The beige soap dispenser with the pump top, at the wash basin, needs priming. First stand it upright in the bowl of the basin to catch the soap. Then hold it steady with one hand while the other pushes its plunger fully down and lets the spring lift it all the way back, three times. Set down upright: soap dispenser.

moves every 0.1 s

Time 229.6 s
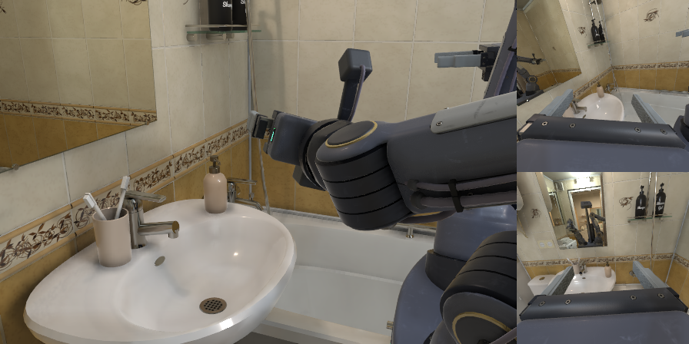C519 R590518484405507531531500595110e600486410 L512533392483507598595528514110e582502293

hold
R495503503500499499500e504501497
R486507508500498498500e510503493
R475512514500497496500e519504491
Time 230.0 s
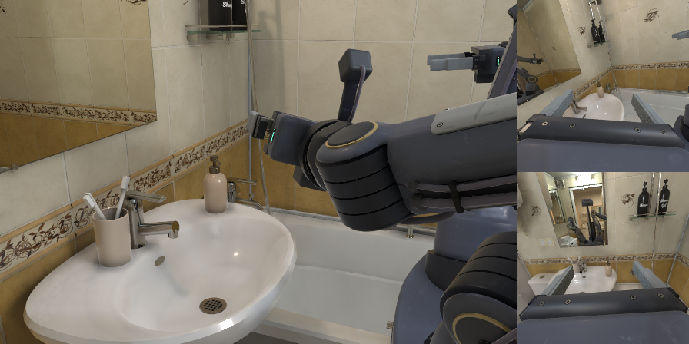C519 R586520486405509529529500596110e602487408 L512533392483507598595528514110e582502293

R466517518500496494500e520501498
R460520521500495492500
R457523523500494491500
R457523523500493490500
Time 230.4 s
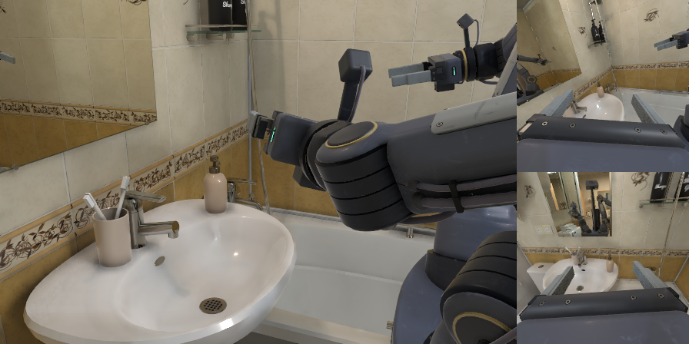C519 R568529495404521520520496598110e609486412 L512533392483507598595528514110e582502293

R458523522500492489500
R458523522500492489500
R458523522501492488500
R457524522501491488500
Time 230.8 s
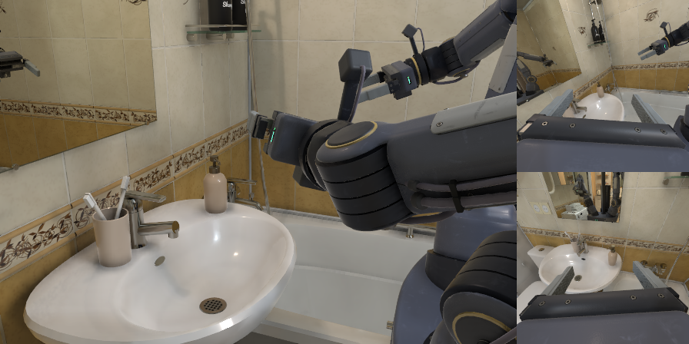C519 R549539505408537508506493600110e612483428 L512533392483507598595528514110e582502293

R457524522500492488484
R458524522500492487500
R459524522501491487500
R459524522501491488500
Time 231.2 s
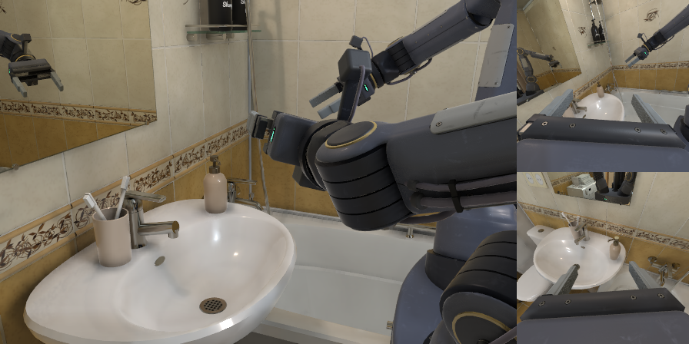C519 R530550514416554496490493599094e612483451 L512533392483507598595528514110e582502293

R459524521500492488500
R459524521500492489500
R458525521501492489500
R459525521501493489500
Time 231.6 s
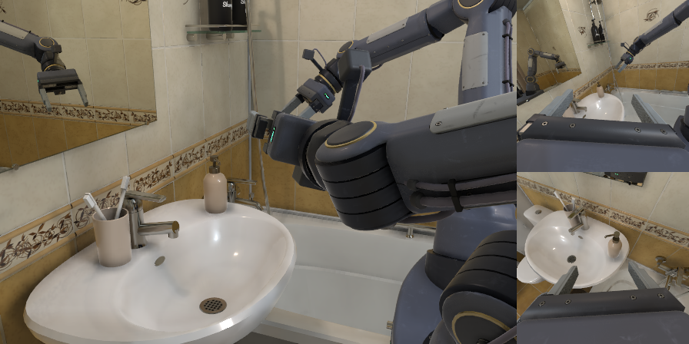C519 R514560522426566487478495597094e607491477 L512533392483507598595528514110e582502293

R460524520500493490500e471529549
R460525519500494490500e465532544
R459527518501494491500
R463524515501495494500
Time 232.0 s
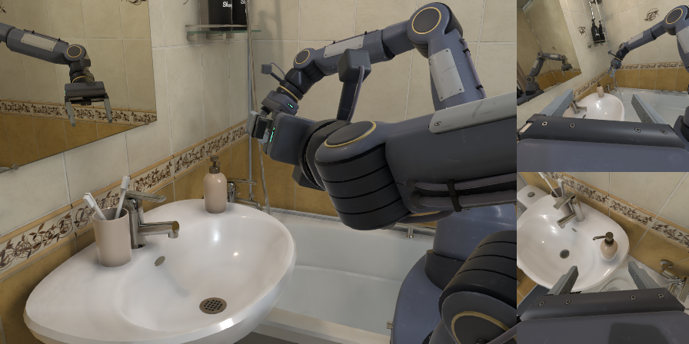C519 R494572531440577479467499594094e592504496 L512533392483507598595528514110e582502293

R468523512500497496500
R477518507500499497500
R484513502
R492507500
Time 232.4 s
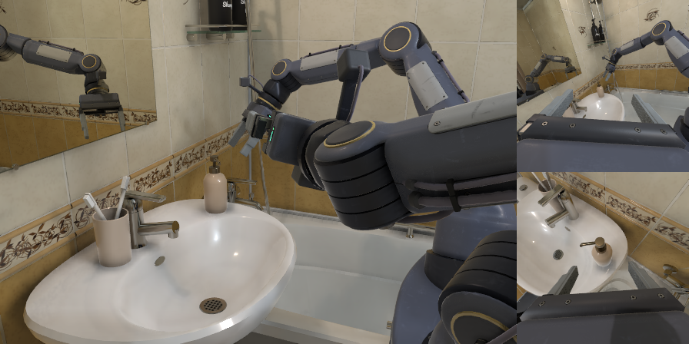C519 R484580534443579478465501594094e580514502 L512533392483507598595528514110e582502293

hold
R501500499
hold
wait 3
R502498499
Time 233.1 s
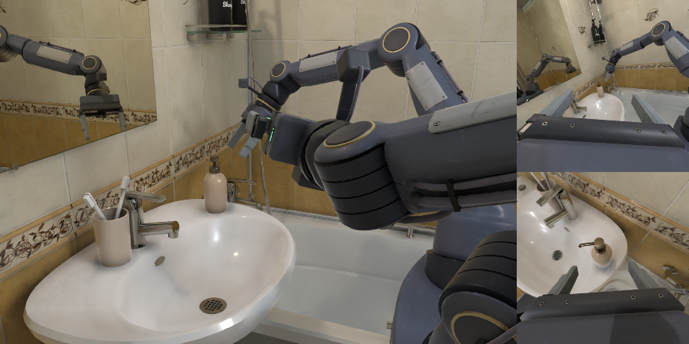C519 R484580534443579478465501594094e579514502 L512533392483507598595528514110e582502293

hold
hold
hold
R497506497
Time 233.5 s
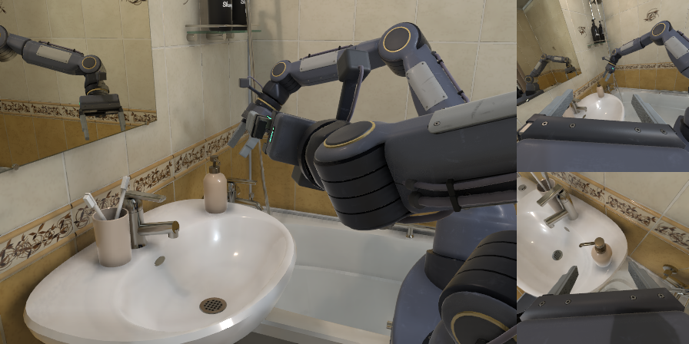C519 R484580533443579478465501594094e579514502 L512533392483507598595528514110e582502293

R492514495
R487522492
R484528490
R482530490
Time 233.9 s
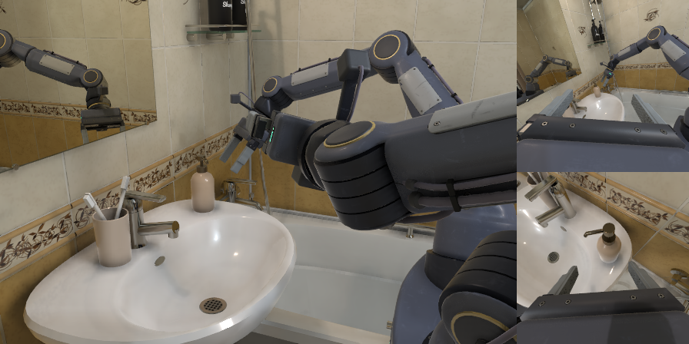C519 R478591530443579478465501594094e575518503 L512533392483507598595528514110e582502293

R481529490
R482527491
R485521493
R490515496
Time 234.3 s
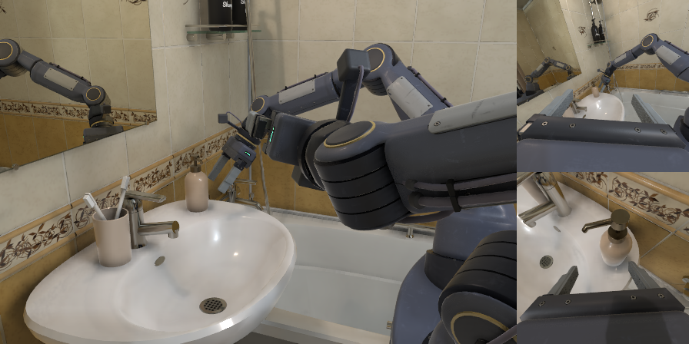C519 R470602527443579478465501594094e568525505 L512533392483507598595528514110e582502293

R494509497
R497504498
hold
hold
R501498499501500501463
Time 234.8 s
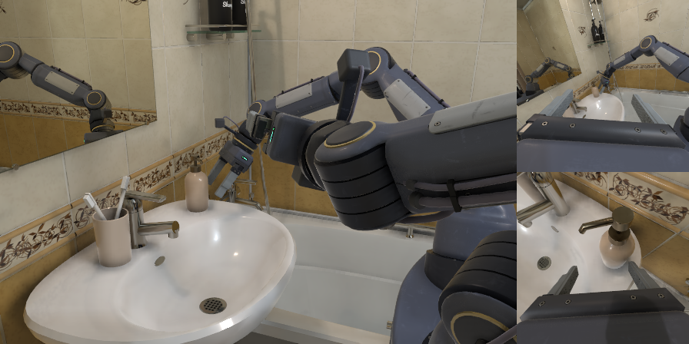C519 R469604526443579478465501594094e566527505 L512533392483507598595528514110e582502293

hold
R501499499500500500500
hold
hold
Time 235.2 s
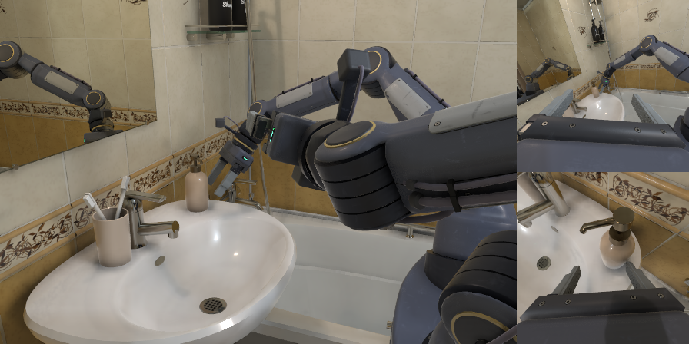C519 R469604526442579479465500594077e566527505 L512533392483507598595528514110e582502293

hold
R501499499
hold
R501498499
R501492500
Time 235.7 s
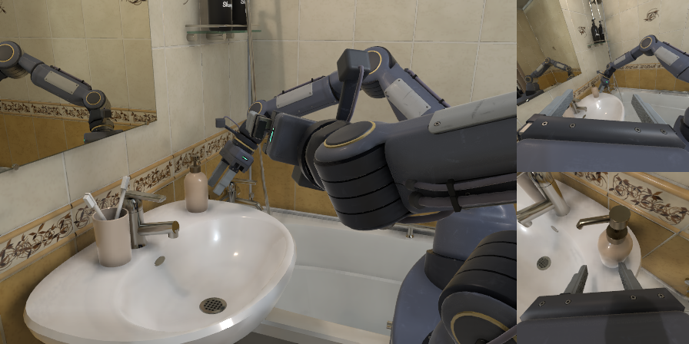C519 R469604526442579479465500594057e566526505 L512533392483507598595528514110e582502293

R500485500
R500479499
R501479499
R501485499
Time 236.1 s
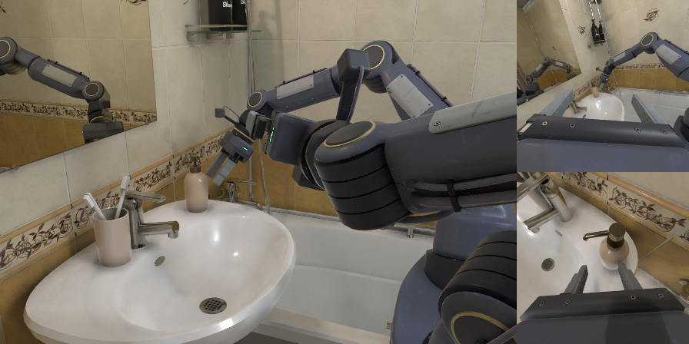C519 R469598526442579478465500594057e567523503 L512533392483507598595528514110e582502293

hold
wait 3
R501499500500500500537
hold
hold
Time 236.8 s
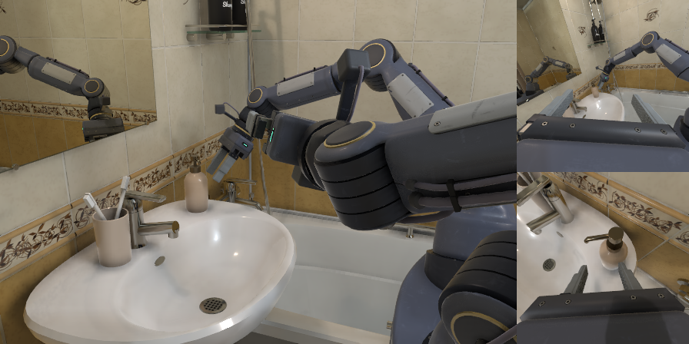C519 R469595526442579478465500594057e567523503 L512533392483507598595528514110e582502293

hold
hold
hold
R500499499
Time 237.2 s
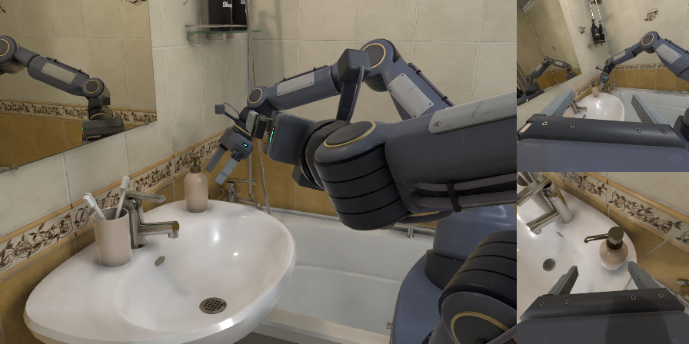C519 R469595526442579478465500594094e567523503 L512533392483507598595528514110e582502293

R495500502
R488501505e490514504
R482507506e484520504
R479512505
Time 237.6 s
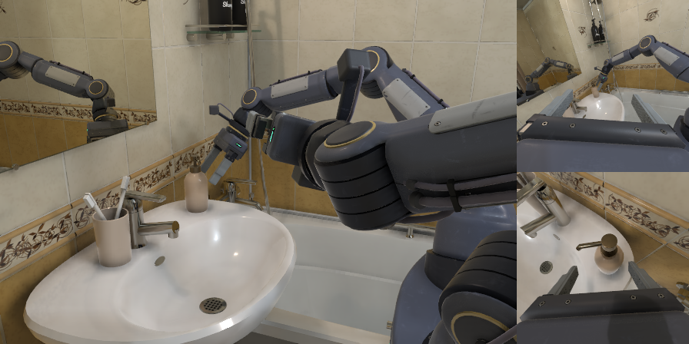C519 R464597528443579478465500594094e563528504 L512533392483507598595528514110e582502293

R480515501
R485514498
R491510497
R495506498
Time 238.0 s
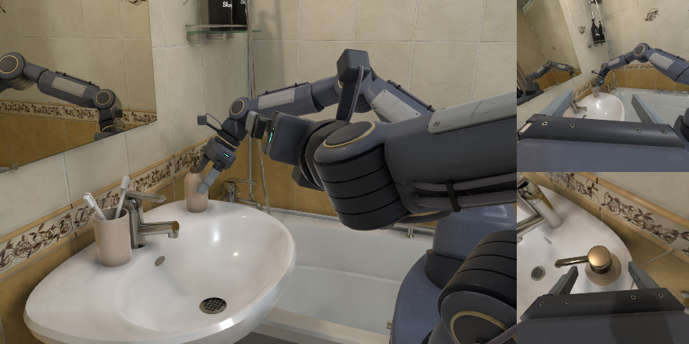C519 R457603528443579478465500594094e556535503 L512533392483507598595528514110e582502293

R498502498
hold
hold
R501499500500500500463
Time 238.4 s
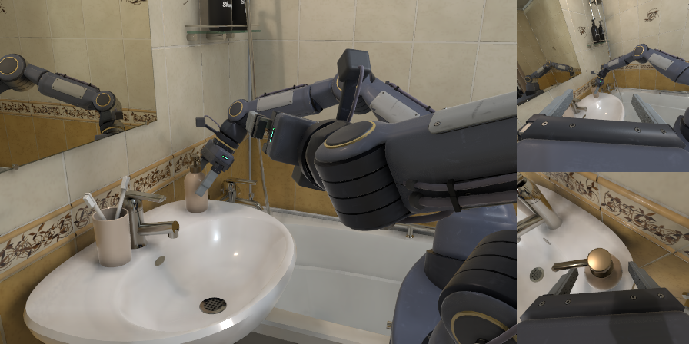C519 R456604528443579478465500594094e555535503 L512533392483507598595528514110e582502293

hold
hold
hold
hold
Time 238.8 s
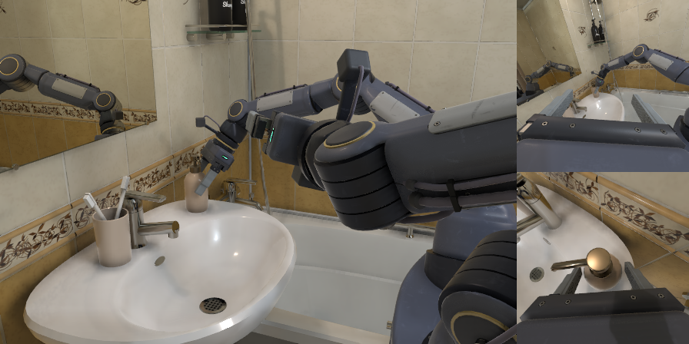C519 R456604528443579478465500594073e555536503 L512533392483507598595528514110e582502293

hold
hold
hold
R500498499
R500492499
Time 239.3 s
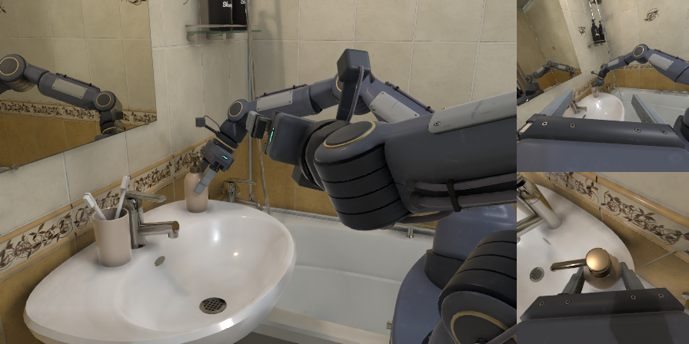C519 R456604528443579478465501594061e555536503 L512533392483507598595528514110e582502293

R501485499
R501478500
R501476500
R501484500
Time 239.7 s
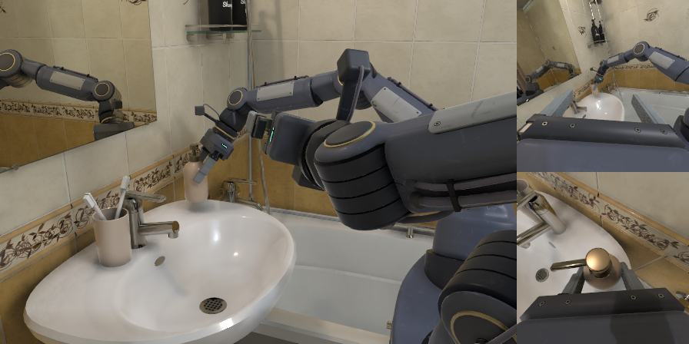C519 R456596528443579478465500594061e556532502 L512533392483507598595528514110e582502293

R501493499
hold
hold
R505499489 L498504504497500498500
R509499478500499501500 L494509510493499496500
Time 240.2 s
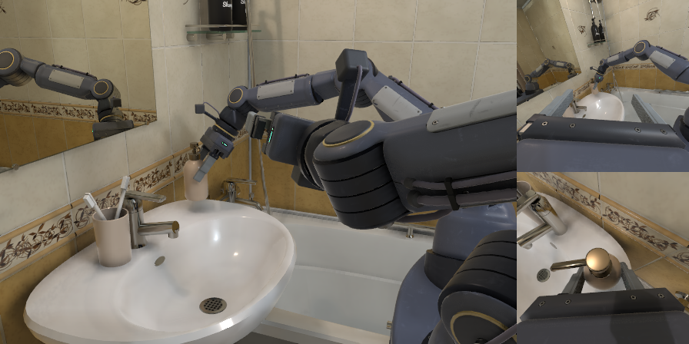C519 R457596526443579478465500594061e557530501 L511534393483509598595527514110e581501294

R514498467500498500500 L489515516490498494500
R517499457500497500500 L486521521487497493460
R517501453500497500500 L484524524486496492460
R518503451500497500500 L484525525485496491460
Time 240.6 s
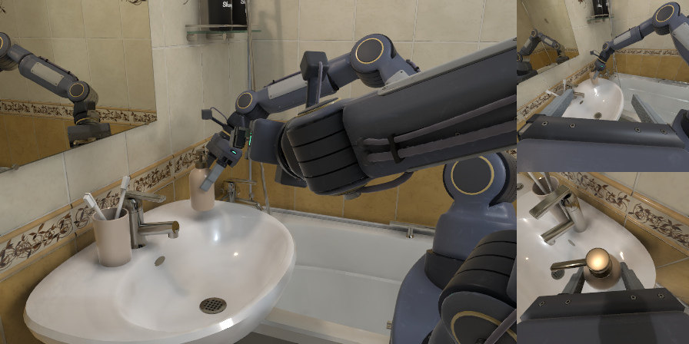C519 R463596509443579477462500592061e564518498 L505543402482528594597519513110e570493302

R517504451499496500500 L484527526485495491500
R516506451499496500500 L483529527485494492460
R515509450500496500500e505490493 L483531529485494492460
R513512451500496500500e501494494 L484533530486494493460
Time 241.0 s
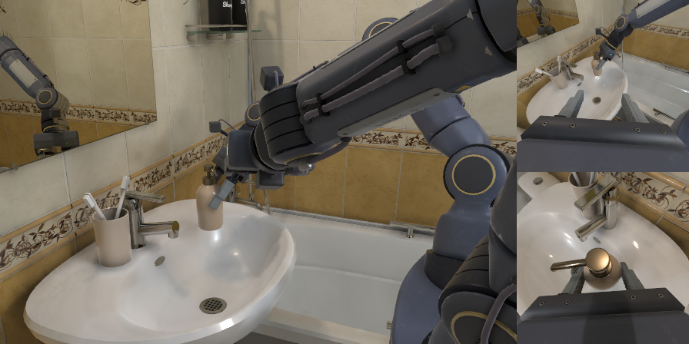C519 R470600487444579474457500590061e568511495 L497556415480552583598509517063e554487316

R509517453500496500500e493498494 L485536531486493493460
R506523455500496500500e486503495 L485538532486493493460
R504530459500496500500e481511499 L484539531486493493466
R503535466499497500500 L485538529487493494500
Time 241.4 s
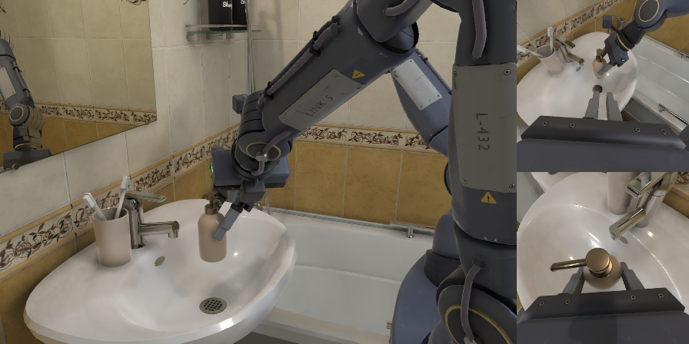C519 R473610468446579471452500588061e563513493 L489572429480570568597503526005e539485338

R502539472499497500500 L486539529488492494500
R502538481500498500500 L487538527489492495500
R502532488500498500500 L489534523490494496500
R502526493 L492528519491495496500
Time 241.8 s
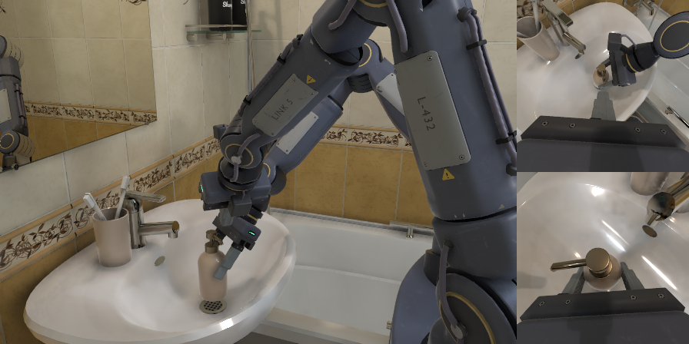C519 R473627459447579468449500586061e554523495 L483589441480583553594500535000e535489366

R501519497500499500500 L494520513494496497500
R501512499 L496512508497497499500
R501504499 L498505503498498500500
L500501500
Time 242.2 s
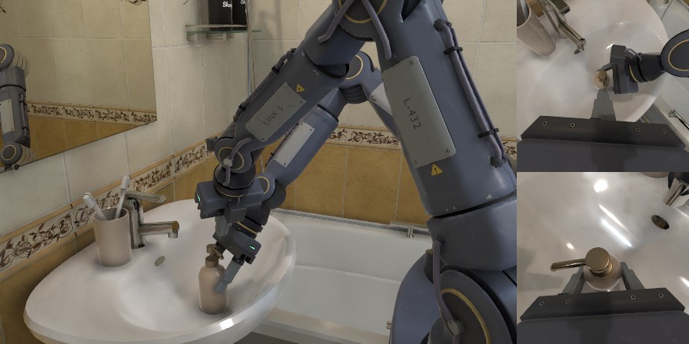C519 R473633459447579468448500585062e552528497 L481596446480587546592500540000e535493378

hold
hold
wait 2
L501498498
hold
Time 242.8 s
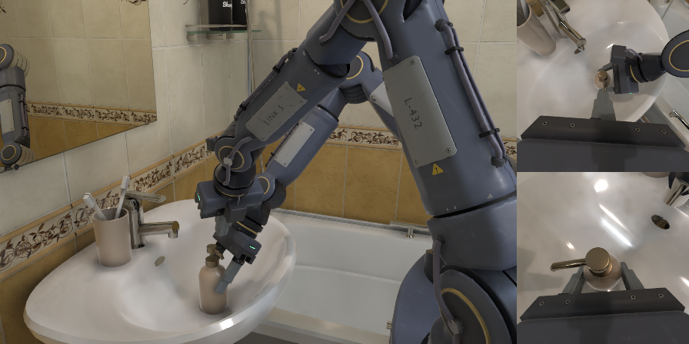C519 R473633459448579468448500585061e552528497 L481596446480587545592501540000e535493378

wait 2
R500500499500500500525
R500500499500499500500
hold
R501500499500498500500
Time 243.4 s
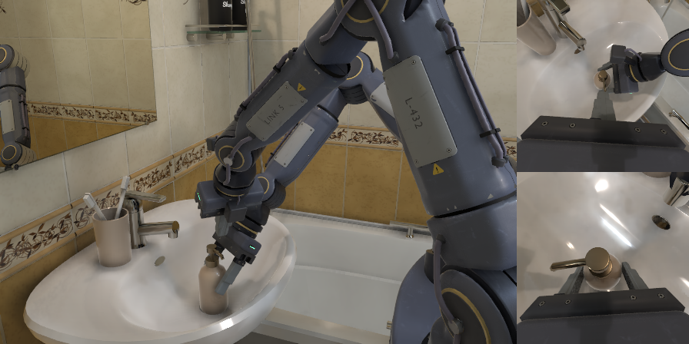C519 R473633459448579467447501585070e552528497 L481596446480587545592501540000e535493378

R501500499499496502500
R500499499497493503500
R501499499496489504500
R501499498495487506500
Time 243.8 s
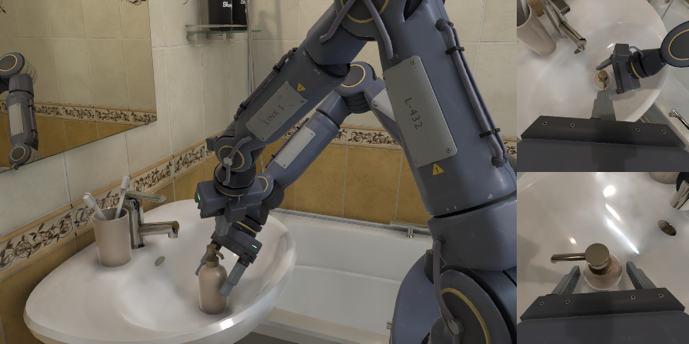C519 R473634458449574457436501577086e556535503 L481596446480587545592501540000e535493378

R501499498494486506500
R502499498494486506500e514536520
R502499498495487506500
R502499499495488506500
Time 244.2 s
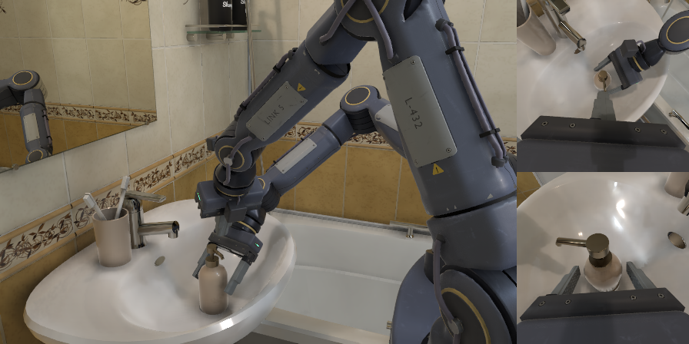C519 R474633458454566441422501562086e562549512 L481596446480587545592501540000e535493378

R502499499496490504500
R501499499497494503500
R501499498498497502500
hold
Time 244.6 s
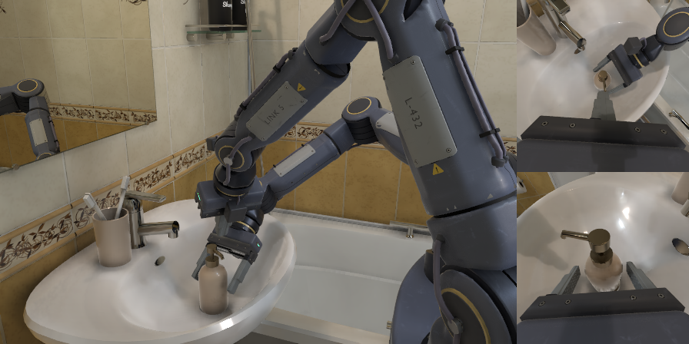C519 R474634458456561434417500555086e564555514 L481596446480587545592501540000e535493378

hold
R500499499
hold
hold
hold
R500500498
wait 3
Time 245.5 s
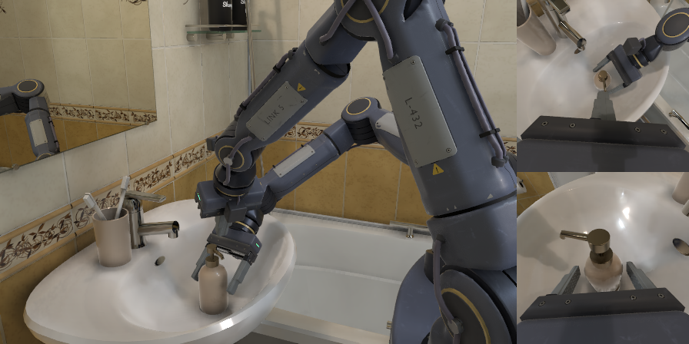C519 R474634458456561434417500555086e564556514 L481596446480587545592501540000e535493378

R500498499500500500471 L498499504
R500497498 L496500511
L494502517
L492504521
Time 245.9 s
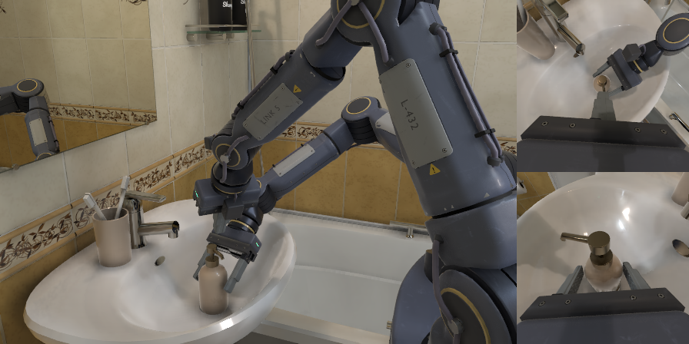C519 R474633457456561434417500555067e563555514 L479596450480587545592501540000e535495381

L490508522
L491513521
L494518516501500500500
L496520510
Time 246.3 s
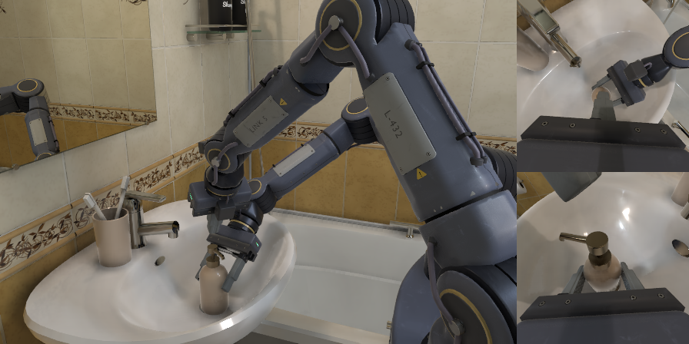C519 R474633457456561434417500555062e563555514 L475601459480587545592500540000e531502390

L498518505
L500515502
L500516499
L500520498
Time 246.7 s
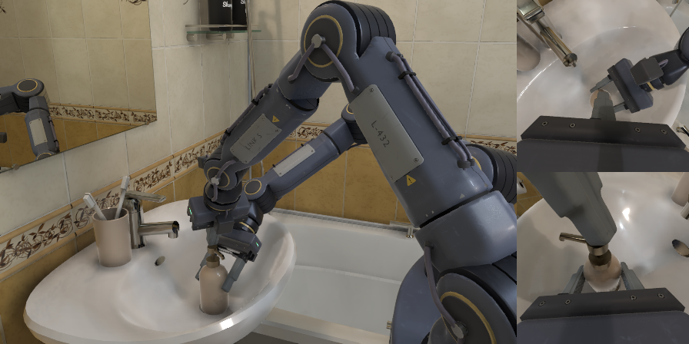C519 R474633457456561434417500555062e563555514 L474609462480587546592500540000e527507393

L501517498
L501518498
L500516498
hold
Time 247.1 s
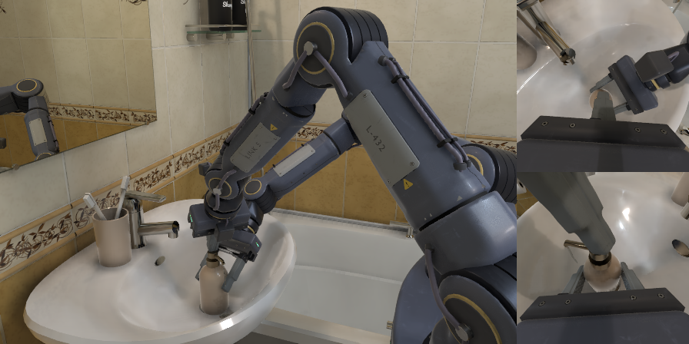C519 R474633457456561434417500556062e563555514 L474612462479586547592500540000e525508393

hold
hold
hold
L501516498
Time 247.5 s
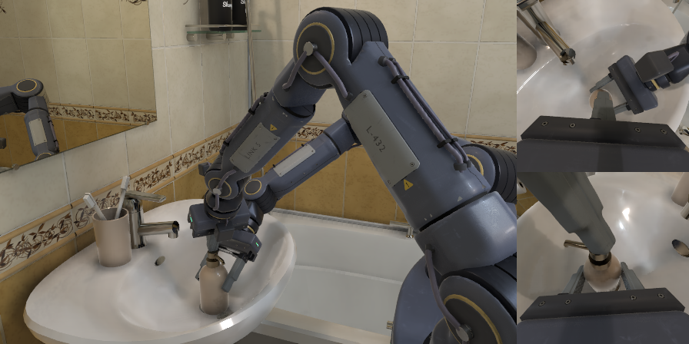C519 R474633457456561434417500556062e563556514 L474612462479586547592500540000e525508393

L501518498
hold
hold
hold
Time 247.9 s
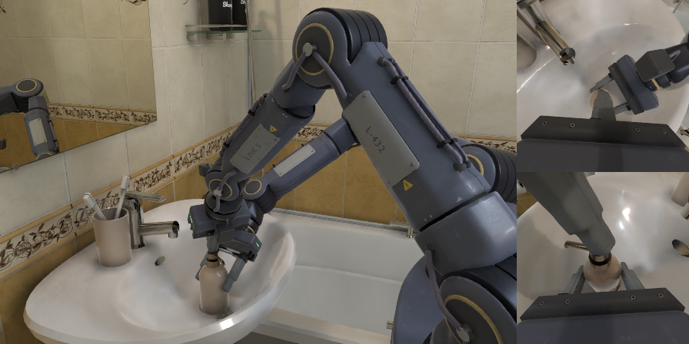C519 R474633457456561434417500556062e563556514 L474613462479585547592500540000e524508393

hold
hold
L500519498
L500520498
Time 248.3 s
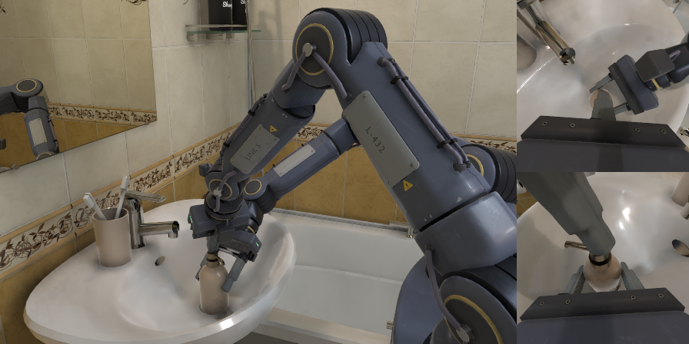C519 R474633457456561434417500555062e563556514 L474613462479585548592500540000e524508393

L500521498
hold
hold
L500505498
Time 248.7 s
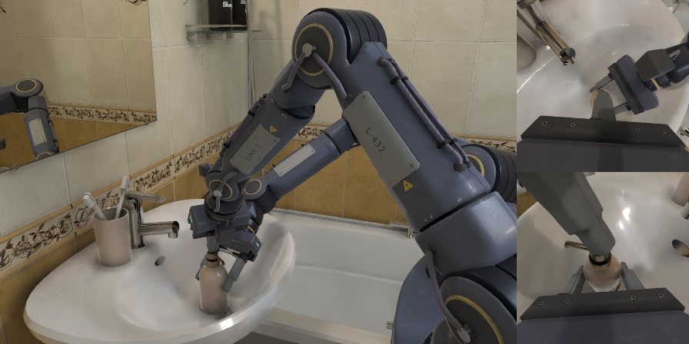C519 R474633457456561434417500556062e563556513 L474613462479585548592500540000e524508392

L500491498
L501488498
L501490498
L501492499
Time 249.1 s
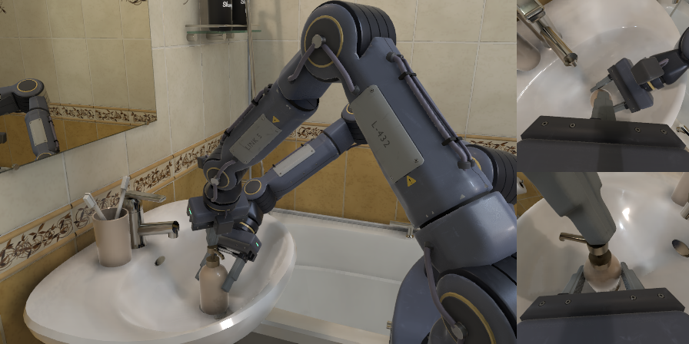C519 R474633457456561434417500555062e563555514 L474609461480587546592500540000e528506392

L501498499
L501513499
L500526498
L500525498
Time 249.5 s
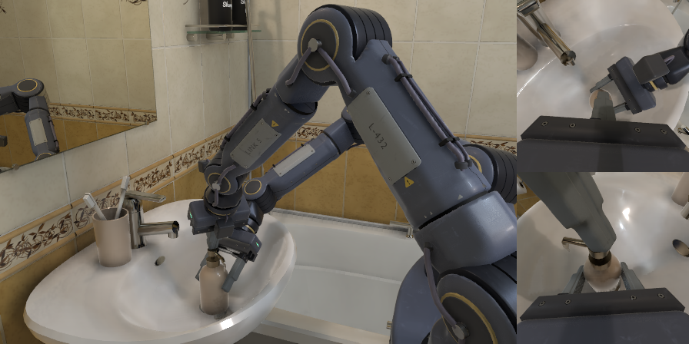C519 R474633457456561434417500555062e563555514 L474612462480586547592500540000e526507393

L500523498
L500521498
L500518498
L500505498
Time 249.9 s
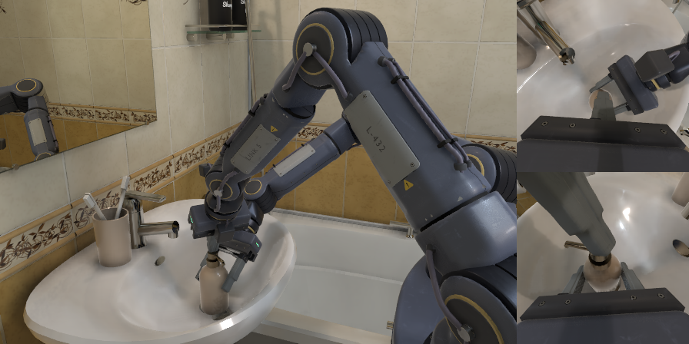C519 R474633457456561434417500556062e563555513 L475613462479585548592500540000e524508393

L500491498
L500488498
L500490498
L501492499
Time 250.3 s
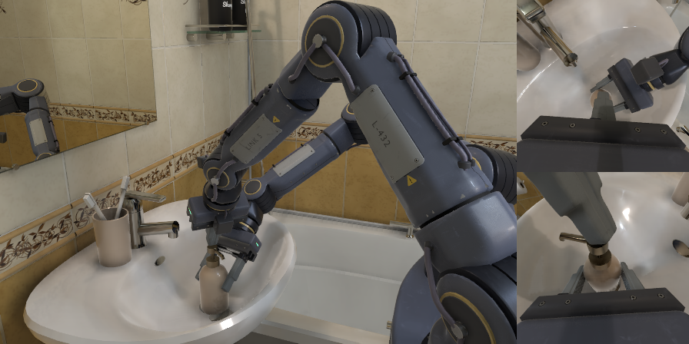C519 R474633457456561434417500555062e563555514 L474608461480587546592500540000e528506393

R501500499501500500500 L501498499
L501514498
L501527498
L500525499
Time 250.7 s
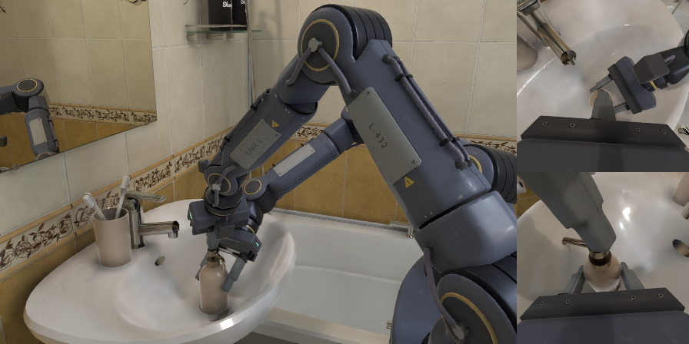C519 R474633457456561434417500555062e563555514 L474612462480586547592500540000e526507393

L500523498
L500521498
L500518498
L500505498
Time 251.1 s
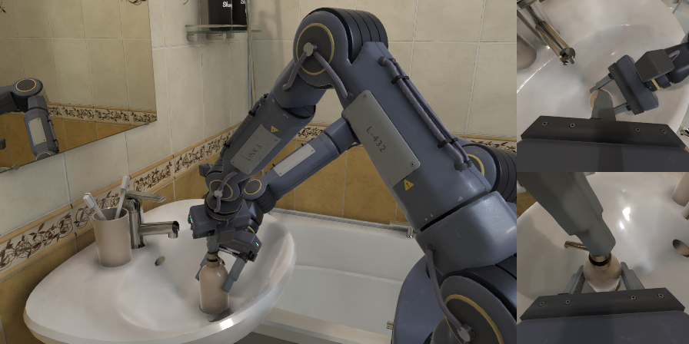C519 R474633457456562435417500555062e563555513 L474613462479585548592500540000e525508393

L500491498
L500488498
L501489498
L501489499
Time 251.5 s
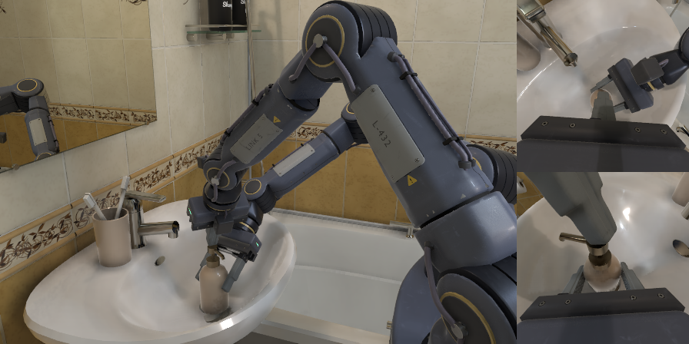C519 R474633457456561434417500555062e563555514 L474608461480587546592500540000e528506393

L501492499
L501496499
hold
hold
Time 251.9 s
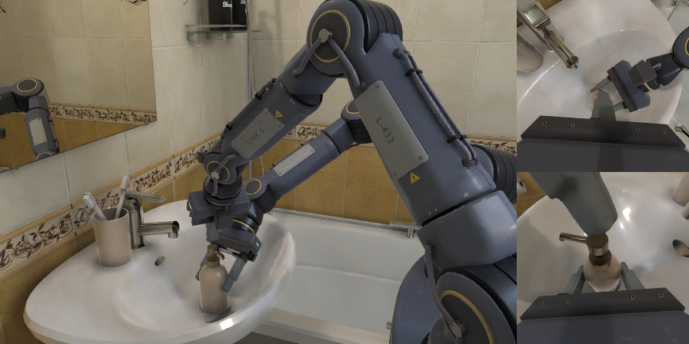C519 R474633457456561434417500555062e563555514 L474606461480587546592500540000e529505392

L500499499
hold
hold
hold
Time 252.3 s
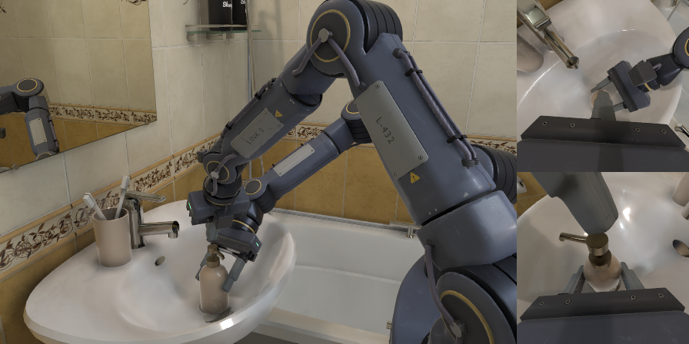C519 R474633457456561434417500555062e563555514 L474606461480587546592500540000e529505392

hold
hold
R501500499500500500533 L501495498
L502489496
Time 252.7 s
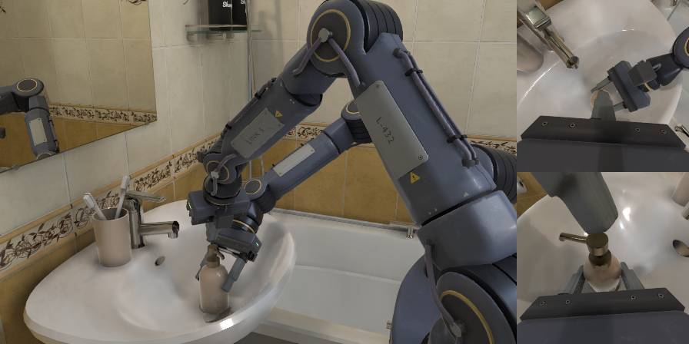C519 R474633457456561434417500555062e563555514 L474606461480587546592500540000e530505392

R501500500 L504483492
R502498501 L505479487500500500540
R504493505 L507477483500500500540e507484481
R508487510 L509476479500500500540e509482478
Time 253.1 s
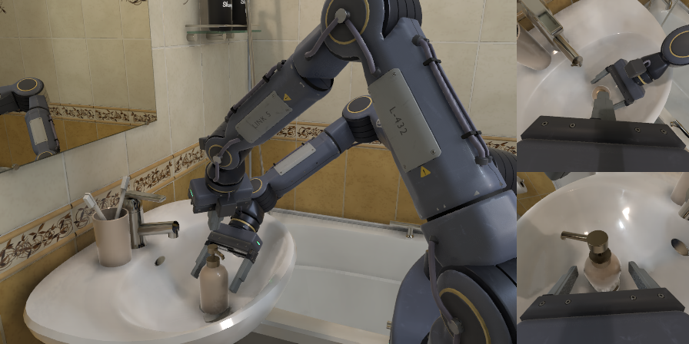C519 R475632459456561434417500555095e565554514 L477597457480587546592500540000e533498386

R514480517 L510476477500500500540
R518473523 L511477476500500500540
R520468525502503498500e526471502 L510479477500500500540
R521466525504507496500e528460497 L509480477500500500540
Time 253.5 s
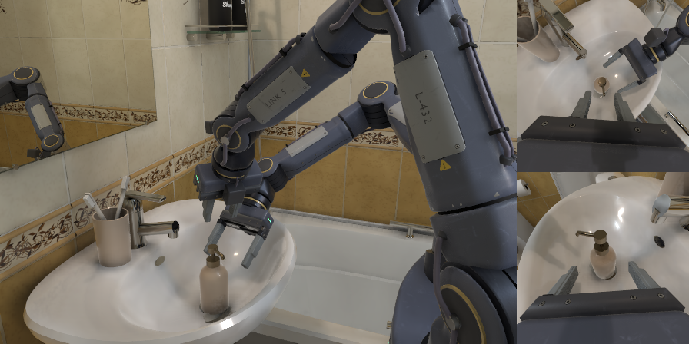C519 R481623467456562435417500556095e575544516 L480588448480586546592500540042e540491376

R521465522506509495500e526454491 L508484480500500500540
R521463522506509495500 L507487483500500500531
R519467518505508495500 L506490487
R516470514505507496500 L505492490
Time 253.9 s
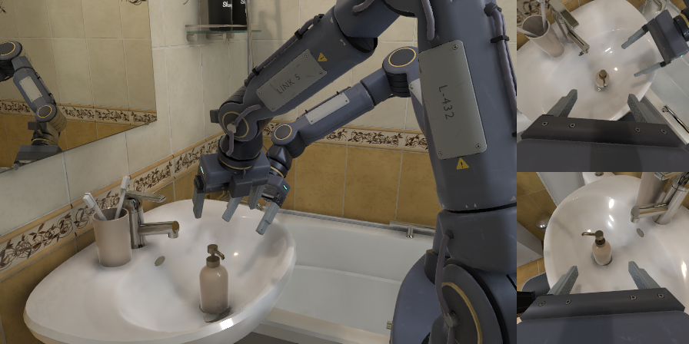C519 R491606478453571448426501567095e586525511 L484581440480586546592500540095e544487368

R512476510504505497500 L502495493
R509483506502503498500 L501498497
R506491503
hold
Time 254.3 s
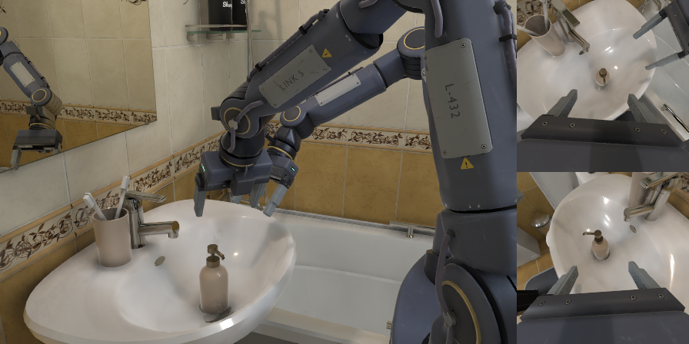C519 R495599482453574453430500571095e590516506 L484580438480586546592500540095e544487367

hold
hold
R500499498
hold
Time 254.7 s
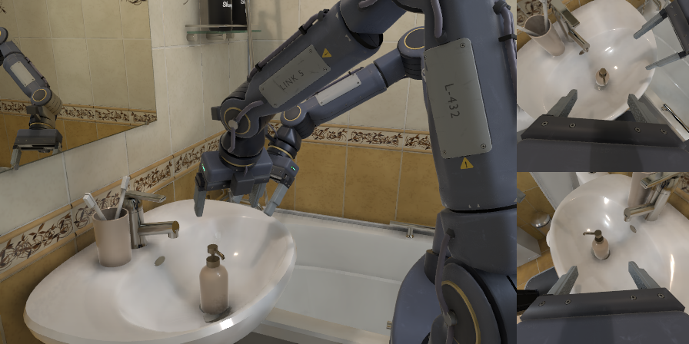C519 R495599482453574453430501571095e590516506 L484580439480586546592500540095e544487367

R500498498
hold
hold
hold
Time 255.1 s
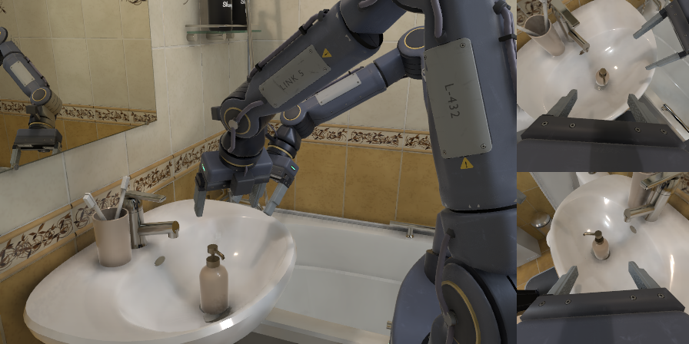C519 R495599482453574453430501571095e590516506 L484580439480586546592500540095e544487367

hold
hold
hold
hold
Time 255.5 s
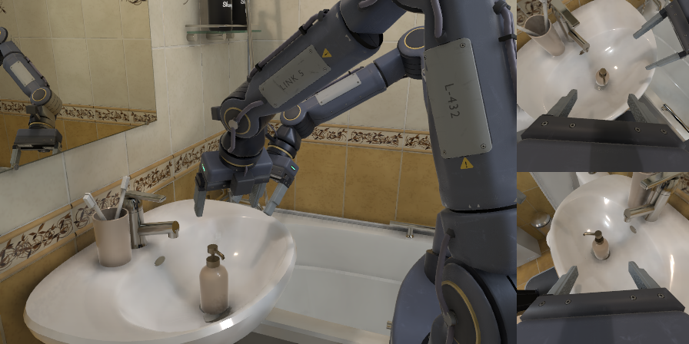C519 R495599482453574453430501571095e590516506 L484580439480586546592500540095e544487367

hold
hold
hold
hold
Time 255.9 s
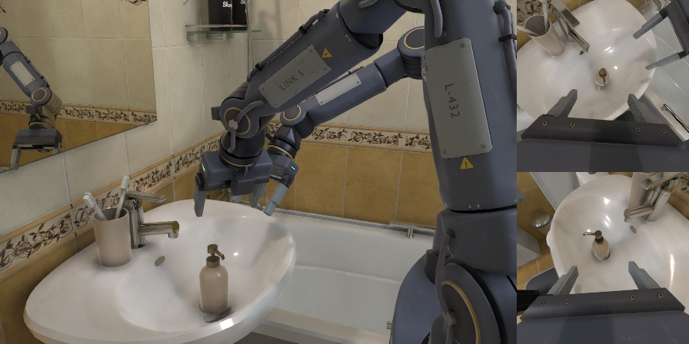C519 R495599482453574453430501571095e590516506 L484580439480586546592500540095e544487367

hold
hold
hold
hold
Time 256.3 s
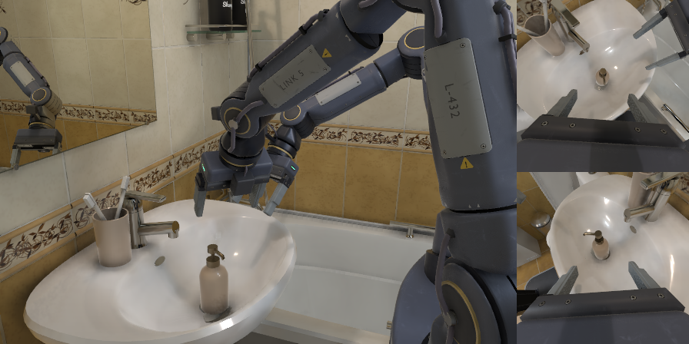C519 R495599482453574453430501571095e590516506 L484580439480586546592500540095e544487367

done
